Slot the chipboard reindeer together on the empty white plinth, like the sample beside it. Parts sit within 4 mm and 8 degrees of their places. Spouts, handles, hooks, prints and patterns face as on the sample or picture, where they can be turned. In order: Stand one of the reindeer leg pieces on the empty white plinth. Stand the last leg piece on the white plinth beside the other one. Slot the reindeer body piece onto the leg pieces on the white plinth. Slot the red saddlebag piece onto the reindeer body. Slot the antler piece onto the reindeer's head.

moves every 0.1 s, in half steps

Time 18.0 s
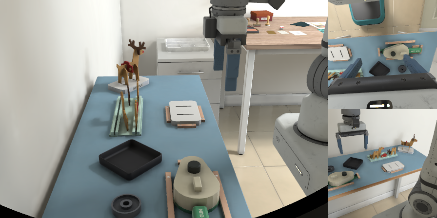C525 R531562420499600500505500400110e609479466

R500500500500500500460
R492502507500504500460
R482508520500510500460
R463516538500522500460
R446524558500538500460
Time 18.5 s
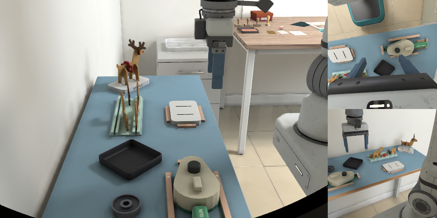C525 R526565426500600499493499400082e607479465

R429530571500556500460
R424536580500568500460
R421538583500578500460
R421540583500584500461
R421542583503586501500
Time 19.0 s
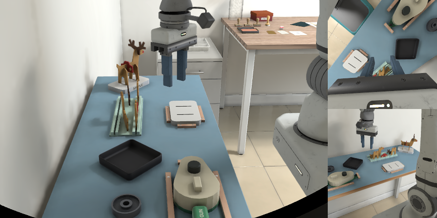C525 R505575448500600499431499428037e591481464

R421542583503586501500
R424544580503582501500
R425548577500574500500
R434550567500560500500
R447548556501546502500
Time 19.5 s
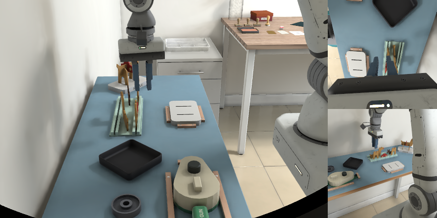C525 R485587468500600499401500486020e570488468

R465542536503530501500
R483534517503516501500
R494522507
hold
hold
hold
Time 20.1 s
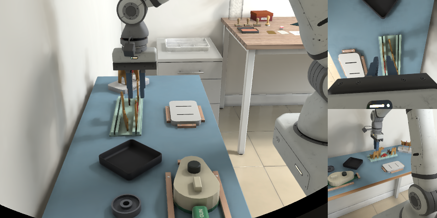C525 R482594472500600500400500497020e564492469

R498512501
R496526501
R496536501
R498536501
R500528500
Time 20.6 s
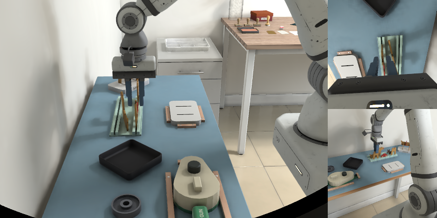C525 R481600472500600500400500497020e560494470

R500516500
R500506500
R500502500
hold
hold
R500498500500502500480
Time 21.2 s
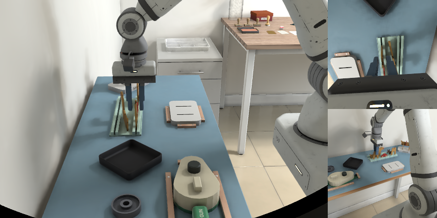C525 R481603472500600500400500497020e559494470

hold
hold
hold
hold
hold
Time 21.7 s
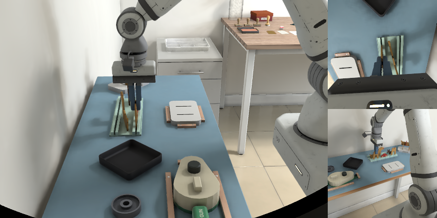C525 R481603472500600500400500498003e559494470

hold
hold
R500484500500496500500
R504464500500488500500
R523444508501466502500
R545436515499440503500
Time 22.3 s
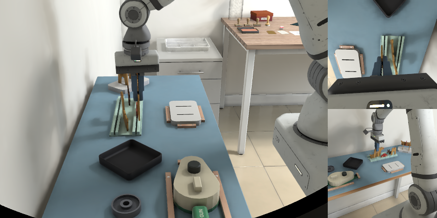C525 R484594473499600500402499479003e564492470

R562444521499422503500
R568462525501414502500
R570478526503412501500
R572490525503410501500
R575502526503410501500
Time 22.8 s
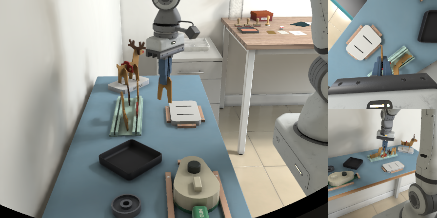C525 R501587479496600499441497419003e584483471

R575512526503412503500
R565530522503422503500
R550542517503438501500
R528542510502460499500
R510532504502480499500
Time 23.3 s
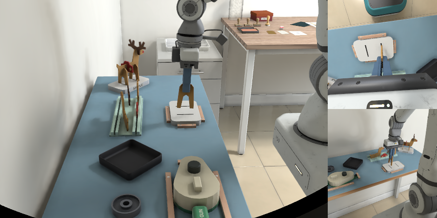C525 R516595484495600499501499400003e592481472

R503518501
R500506500500498500500
R500498500
hold
hold
hold
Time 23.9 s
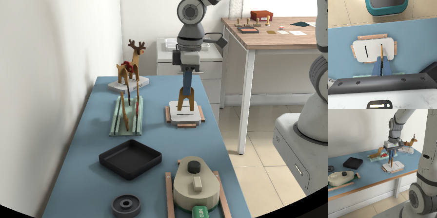C525 R516597484495600499503500400003e591482472

R497510499
R497520499501500502500
R498518501
R501508504
R503504503499500498500
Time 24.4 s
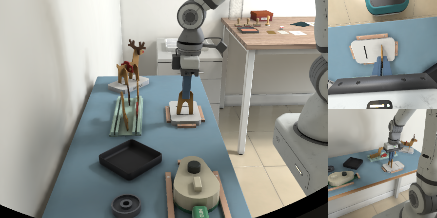C525 R516600485494600500503500400003e589482472

R502504499501500497500
R499508498502500495500
R497510499502500493500
R496512500500500494500
R497512499
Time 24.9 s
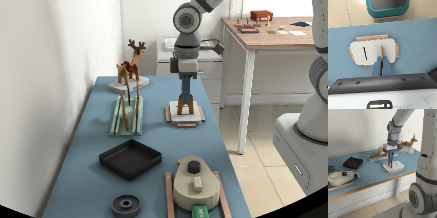C525 R515602484499600500503500400003e585483473

R500508500
hold
hold
R500502500500500500517
hold
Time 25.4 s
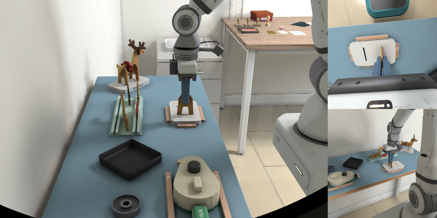C525 R515603484499600500503500400003e584483473

hold
hold
hold
hold
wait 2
R500478500
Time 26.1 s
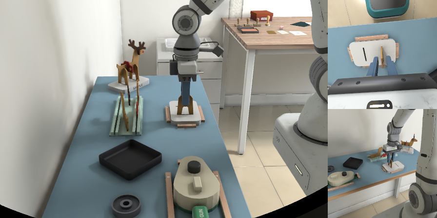C525 R515603484499600500503500400020e584483473

R497452503500504500500
R487426511500520500500
R468414523500542500500
R443428542500568500500
R426454557500588500500
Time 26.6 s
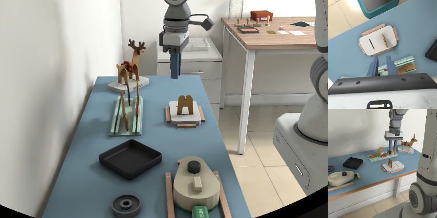C525 R507584491499600500465500406020e588482473

R420478564499598498500
R422492563500598500500
R423506561501598502500
R423518561501596502500
R431534555500584500500
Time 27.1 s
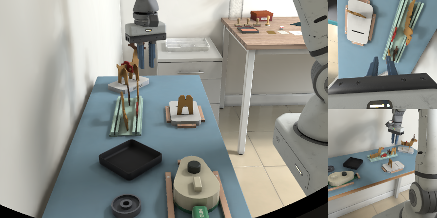C525 R485585508499600500405500470020e569490481

R444546544500566500500
R467546526501542502500
R487536510501522502500
R498520501
hold
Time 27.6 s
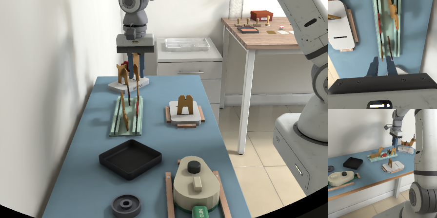C525 R479594513499600500400499497020e559496486

hold
hold
hold
R502512499
R502524499
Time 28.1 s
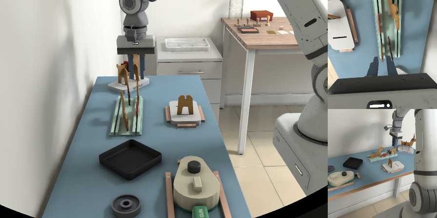C525 R479596512499600500400499497020e559496486

R500532500
R501534502
R503528501
R502516499
hold
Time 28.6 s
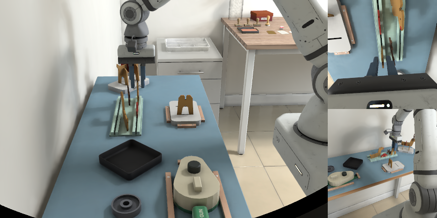C525 R479602513499600500400499497020e556498487

hold
R500500500
hold
R500500500500500500480
hold
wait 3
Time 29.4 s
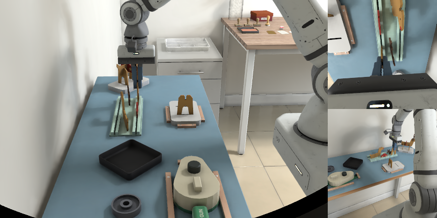C525 R479603513499600500400499497004e556498487

hold
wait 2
R502484499500496500500
R507468497500490500500
R530458488500466500500
R555460481500438500500
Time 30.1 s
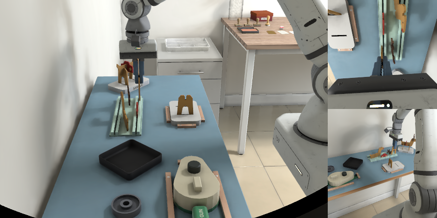C525 R482597511499600500401499485003e560495485

R568470475501422502500
R567480473501416502500
R563488475501414502500
R561492476501412502500
R564496477501412502500
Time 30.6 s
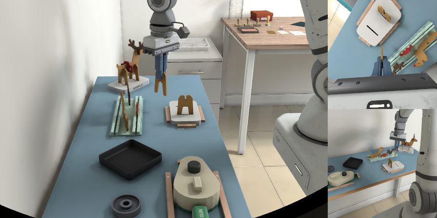C525 R499592505496600500440498420003e577486480

R566500476503414501500
R565508474503424501500
R560516476503436501500
R539520485503458501500
R519522493500478500500
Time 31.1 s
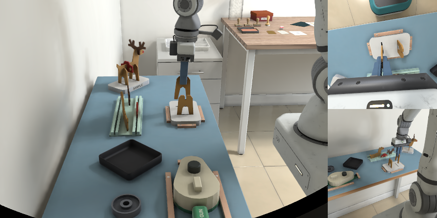C525 R515595499495600500499500400003e589482476

R504514499
hold
R500500500
hold
R500502500
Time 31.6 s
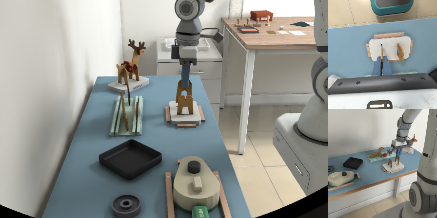C525 R515597499495600499503500400003e588482476

R500510500
R501518502
R499516503
R499510503
R503504501
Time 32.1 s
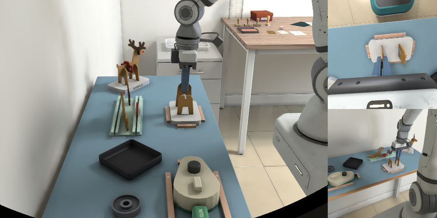C525 R515600499495600499503500400003e586483477

R504502499502500499500
R499504498500500496500
R496510500501500491500
R496514501
R500514500
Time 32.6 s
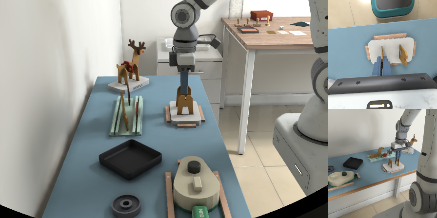C525 R515603499499600500503500400003e583484477

R500508500
hold
hold
hold
R500502500500500500517
hold
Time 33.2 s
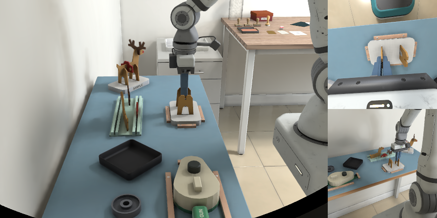C525 R515603499499600500503500400005e582484478

hold
R500500500
hold
hold
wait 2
R500480500
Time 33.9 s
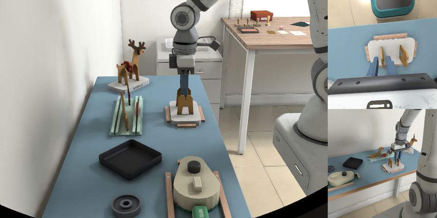C525 R515604499499600500503500400020e582484478

R497460499500496500500
R488436492500482500500
R472424483500466500500
R449438469500442500500
R431462456500420500500
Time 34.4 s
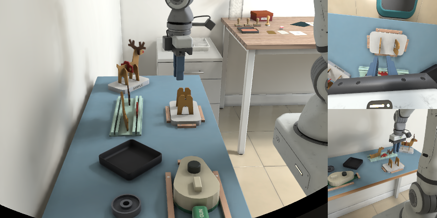C525 R509588495499600500528501404020e587483475

R423484453500410500500
R428492455500410500500
R432498458500410500500
R432502458500410500500
R428508455500410500500
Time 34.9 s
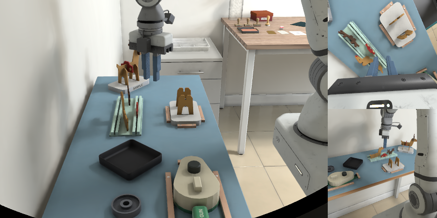C525 R490586483500600501591501458020e573487473

R428512455498412501500
R432520458498424501500
R443526465500440500500
R463530476501462502500
R483526490499480503500
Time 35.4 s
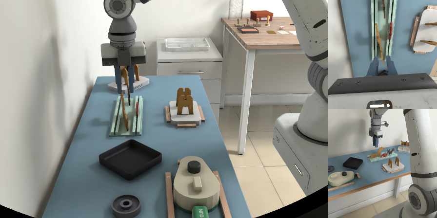C525 R474591473500600500598500519020e558495470

R497514497
R500504500500498500500
hold
hold
R502510499
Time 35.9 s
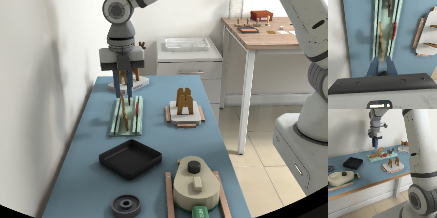C525 R473593472499600500597501523020e557496470

R502524499
R501540497
R502552499
R500556500
R500554500
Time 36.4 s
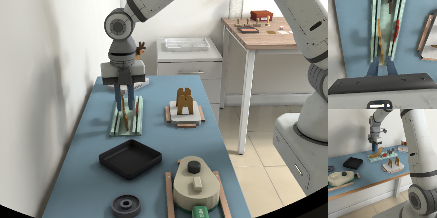C525 R473605472499600500597501522020e553498470

R500544500
R502532499
R502518499
R500510500
hold
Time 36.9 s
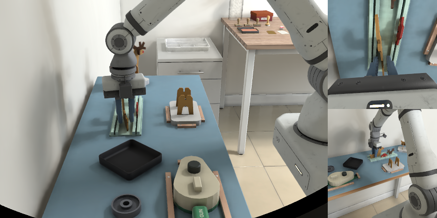C525 R473612472499600500597501522020e550501470

hold
hold
R500498500500500500480
hold
hold
hold
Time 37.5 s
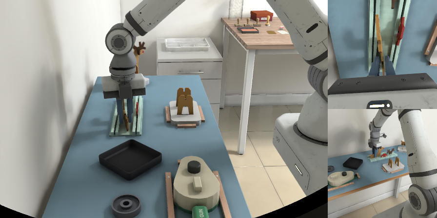C525 R473612472499600500597501522009e550501470

hold
hold
hold
hold
R500480500
R505458502
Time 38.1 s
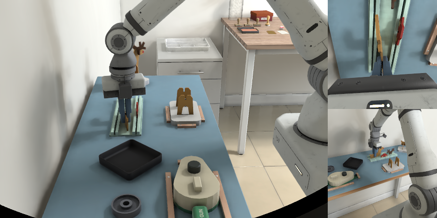C525 R473611472499600500597501522003e550501470

R533438513503504501500
R562428525506508500500
R587430534511512500500
R602442541513516499500
R612454544513518501500
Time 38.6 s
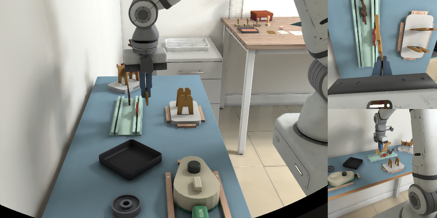C525 R488596478499600506599501515003e571488470

R612462544513516501500
R600474540511512500500
R582488532508510499500
R554506522
R528518510504502499500
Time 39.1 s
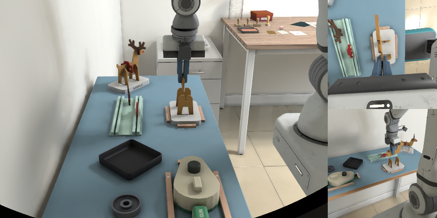C525 R514589488498599515600501503003e592481470

R510514504
hold
R500500500
hold
hold
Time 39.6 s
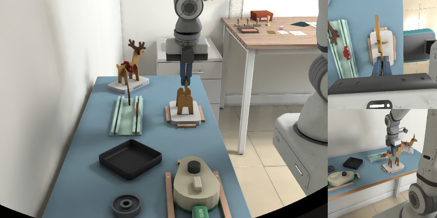C525 R515591489499599516600500503003e592481470

hold
R501514502
R501526502
R500530500
R500526500498500501500
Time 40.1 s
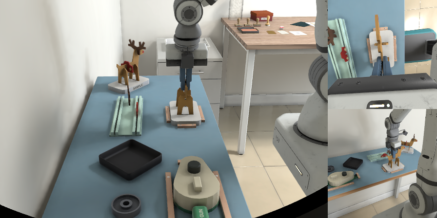C525 R515596489499599516600500503003e589482471

R502520499494500500500
R502520499489502500500
R500522500485500500500
R501526497480500499500
R499526498483500500500
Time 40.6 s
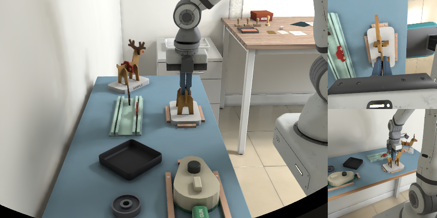C525 R515600489499600505600501502003e586483473

R500522500487500499500
R500510500493500498500
R501504502499500498500
hold
R501504502500500500500
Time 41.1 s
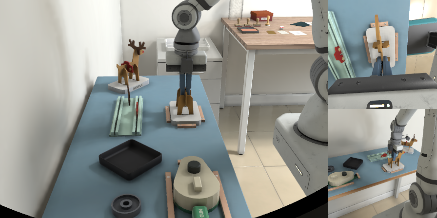C525 R515601490499600500600501502003e585483474

hold
hold
R500504500500500500517
hold
hold
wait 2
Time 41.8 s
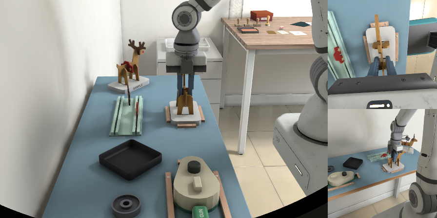C525 R515602490499600500600501502021e585483474

hold
hold
hold
R500478500
R498456501
R489432500
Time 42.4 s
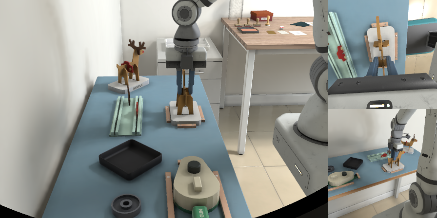C525 R515597490499600500600501502020e588482473

R471426498
R433460494
R398506491
R384538490
R393548491
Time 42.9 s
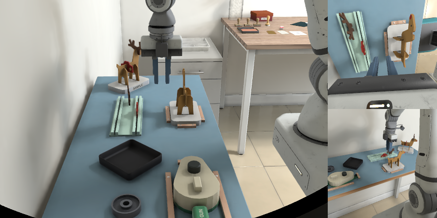C525 R496591488500600500600500502020e575486474

R413550492
R431552495
R460544497
R482532498
R496516500
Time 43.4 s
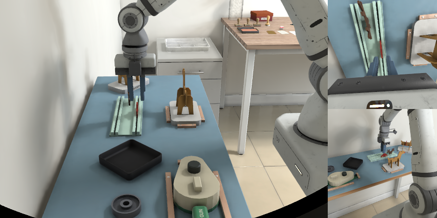C525 R481602487500600500600500502020e559495476

R500506500
R500502500500498500500
R500500500
hold
R502502499
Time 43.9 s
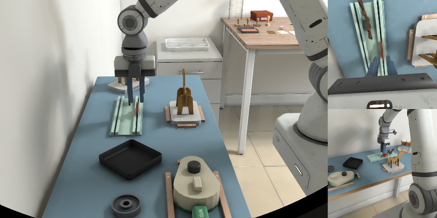C525 R480603487499600500600501503020e558495476

R502512499
R500524500
R500534500
R500536500
R500526500
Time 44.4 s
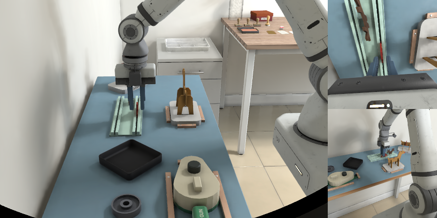C525 R480609487500600500600500503020e555497476

R500516500
hold
hold
hold
hold
R500500500500500500480
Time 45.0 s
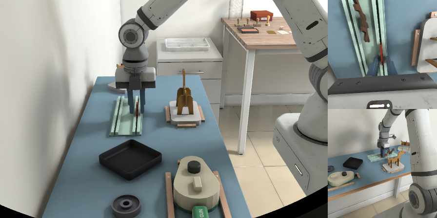C525 R480612487499600500600501503020e554498476

hold
hold
hold
hold
hold
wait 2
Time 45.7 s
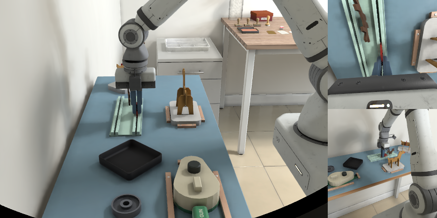C525 R480612487499600500600501503003e554498476

R502484499500502500500
R506466500500510500500
R523448504500536500500
R541440505500562500500
R550444506500578500500
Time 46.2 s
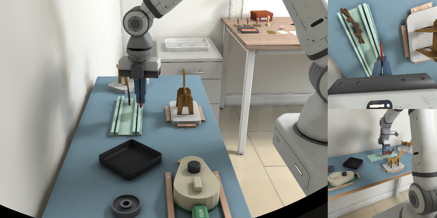C525 R485602487499600500597501478003e562493476

R553452505500584500500
R552460505500586500500
R552462505500588500500
R554464507499588498500
R559468507499586498500
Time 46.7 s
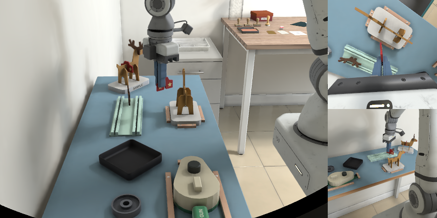C525 R499591489499600500551501414003e578485474

R563474507500578500500
R561482506500566500500
R543498505499544498500
R520514503499522498500
R506514500
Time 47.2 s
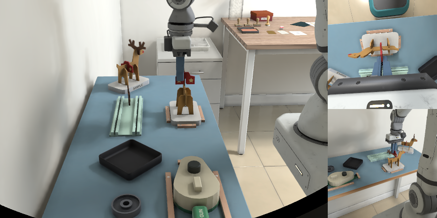C525 R512589490499600500503500400003e589482473

R502504499
hold
hold
R500512500
R500522500
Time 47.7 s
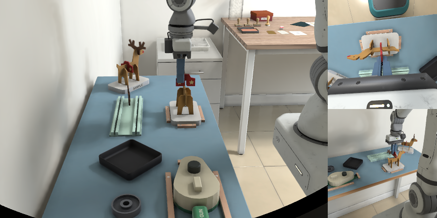C525 R512590490499600500502500400003e589482473

R500528500
R500528500
R501528502
R500530500
R500530500
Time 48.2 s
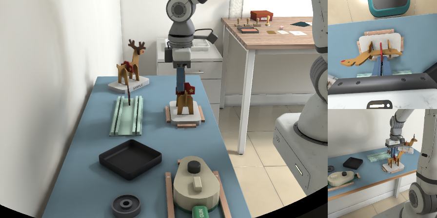C525 R512597490499600500502500400003e585483474

R502524499
R502516499
hold
hold
R502504499500500500511
R500500500
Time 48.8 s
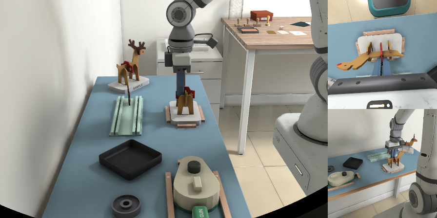C525 R512599490499600500503500400003e583484474

hold
hold
hold
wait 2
R500484500500502500506
R493468505500508500500
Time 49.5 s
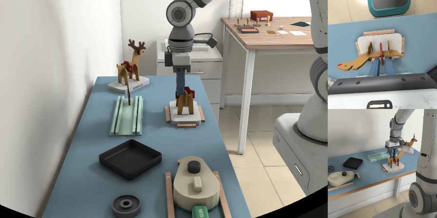C525 R512598490499600500502500400014e584483474

R467464520500530500500
R437472536500554500500
R423484544500572500500
R423492545500582500500
R425500545500586500500
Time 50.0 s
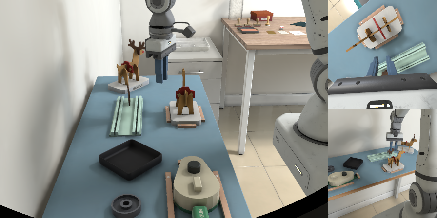C525 R499592498500600500459500409020e574487478

R424506543501586502500
R424510543501586502500
R425512545501582502500
R432520540500568500500
R443526531500552500500
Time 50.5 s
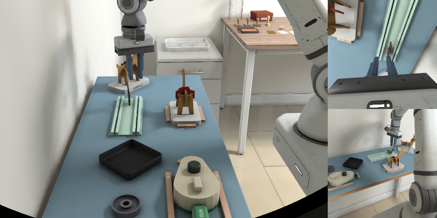C525 R477595511500600500405500469020e557498485

R467526520501534502500
R485524510501516502500
R495512504
R498504501500502500500
hold
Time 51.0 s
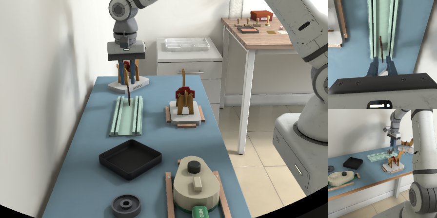C525 R471600513500600500401500485020e552502488

hold
R502510499
R503522501
R501534502
R500540500
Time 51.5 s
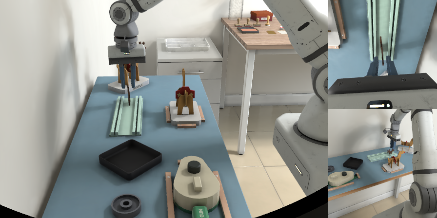C525 R472604514499600500401499485020e550503488

R500540500
R500532500
R500520500
R502512499
hold
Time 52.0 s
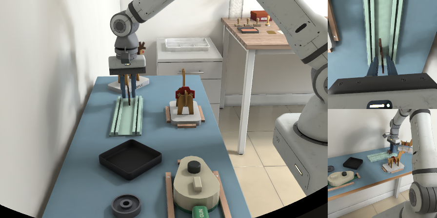C525 R472611514499600500401499485020e548506489

hold
hold
R500500500500500500480
hold
hold
hold
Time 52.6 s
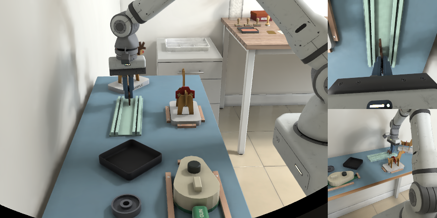C525 R472612514499600500401500485004e548506489

hold
hold
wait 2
R502482499500496500500
R506462500500490500500
R528442493500472500500
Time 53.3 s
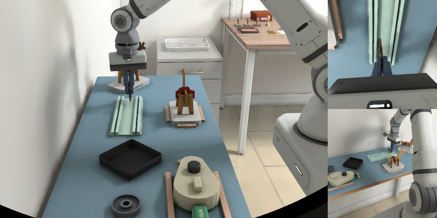C525 R473606513499600500402499479004e549504489

R549430489500448500500
R565426485500428500500
R571430483500418500500
R572436482500412500500
R572440482500412500500
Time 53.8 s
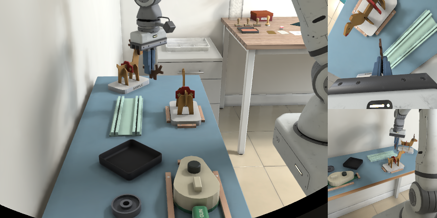C525 R491588509498600500440499420004e569490483

R575444483502412499500
R579446482502416499500
R574454481499430498500
R564468483499450498500
R541492490499470498500
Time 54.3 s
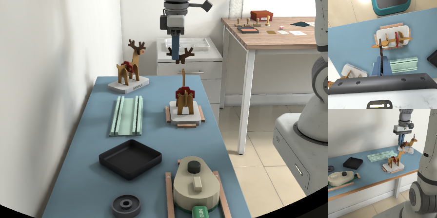C525 R510577504498600500498500400004e590482476

R524508495500484500500
R508512499
hold
hold
hold
R499510498502498499500
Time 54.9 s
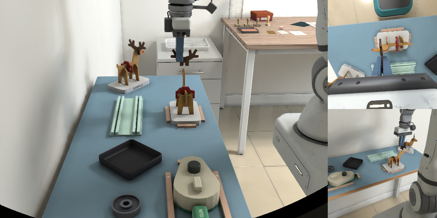C525 R512578504498600500503500400004e592481475

R499522498
R497526499500498500500
R500524500
R501522502500502500500
R502522499
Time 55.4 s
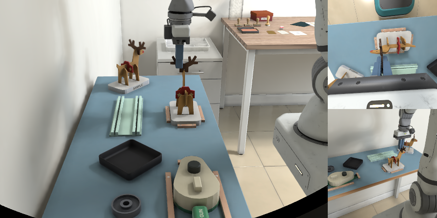C525 R511584504498600501504501400004e589482476

R502522499497502499500
R502520499
hold
hold
R500508500498500501500
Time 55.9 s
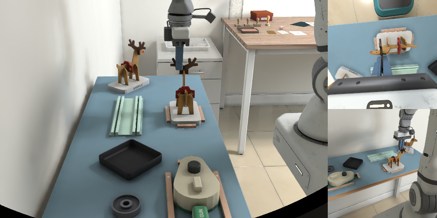C525 R511585504499600500503500400004e589482477

R501500502496498501500
R501496502
R500496500498498501500
R500500500
R500504500
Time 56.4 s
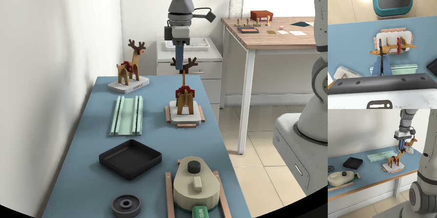C525 R511585505498600498505498400004e589482477

R500506500
R500508500
R499510498502502499500
R501512497
R500514496502502499500
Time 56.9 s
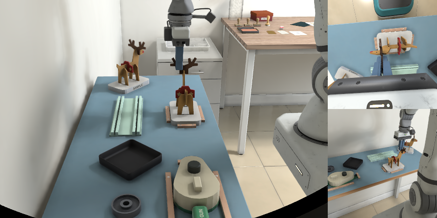C525 R511585505498600500504500400004e589482477

R500516496
hold
hold
R502508499
R502498499
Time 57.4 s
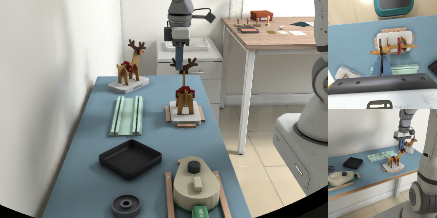C525 R511585505499600500503500400004e589482477

R500494500
R499492498
hold
hold
hold
R500504500
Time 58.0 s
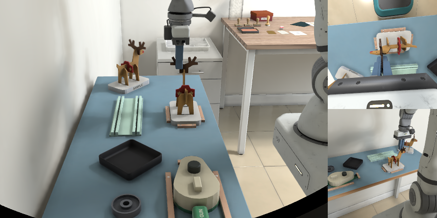C525 R511584504499600500503500400004e589482476

R500510500
R500512500497500499500
R502512499493500498500
R502514499489500500500
R499514498489500500500
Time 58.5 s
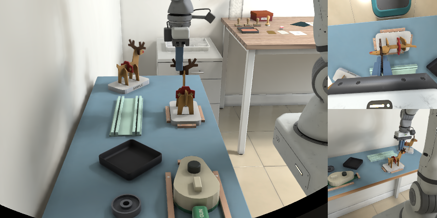C525 R512586504499600496503496400004e588483478

R499512498497500499500
R499512498509500501500
R501510497516500502500
R500510496515500500500
R499510498504500500500
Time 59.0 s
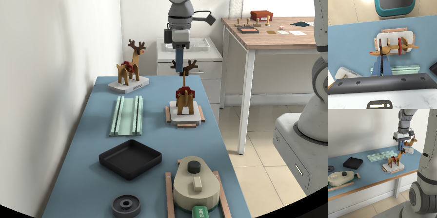C525 R512586504499600503503503400004e588482476

R499510498494500500500
hold
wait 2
R500504500500500500517
R500500500
hold
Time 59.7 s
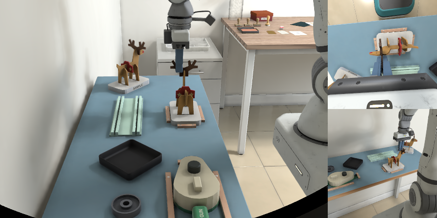C525 R511587504499600501503501400004e588483477

hold
hold
hold
hold
hold
hold
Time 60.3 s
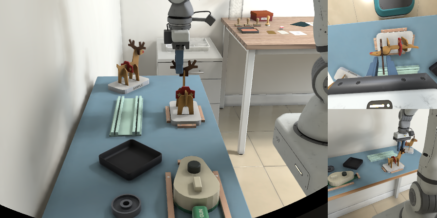C525 R511587504499600501503501400021e588483477

R500486500
R500468500
R500444500
R501428502
R500426500
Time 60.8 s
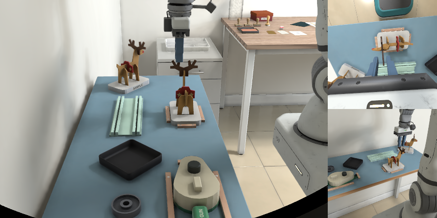C525 R512576504499600501503501400021e593481475

R500434500
R500452500
R500470500
R500486500
hold
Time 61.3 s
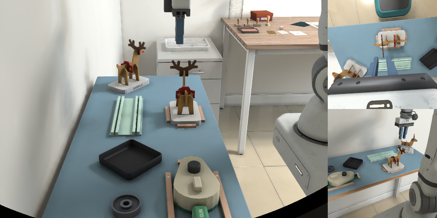C525 R512564504499600501503501400021e596481474

hold
hold
hold
hold
hold
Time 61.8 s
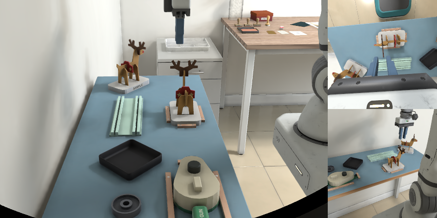C525 R512564504499600501503501400021e596481474

hold
hold
hold
hold
hold
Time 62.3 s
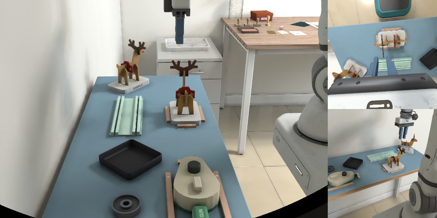C525 R512564504499600501503501400021e596481474

done
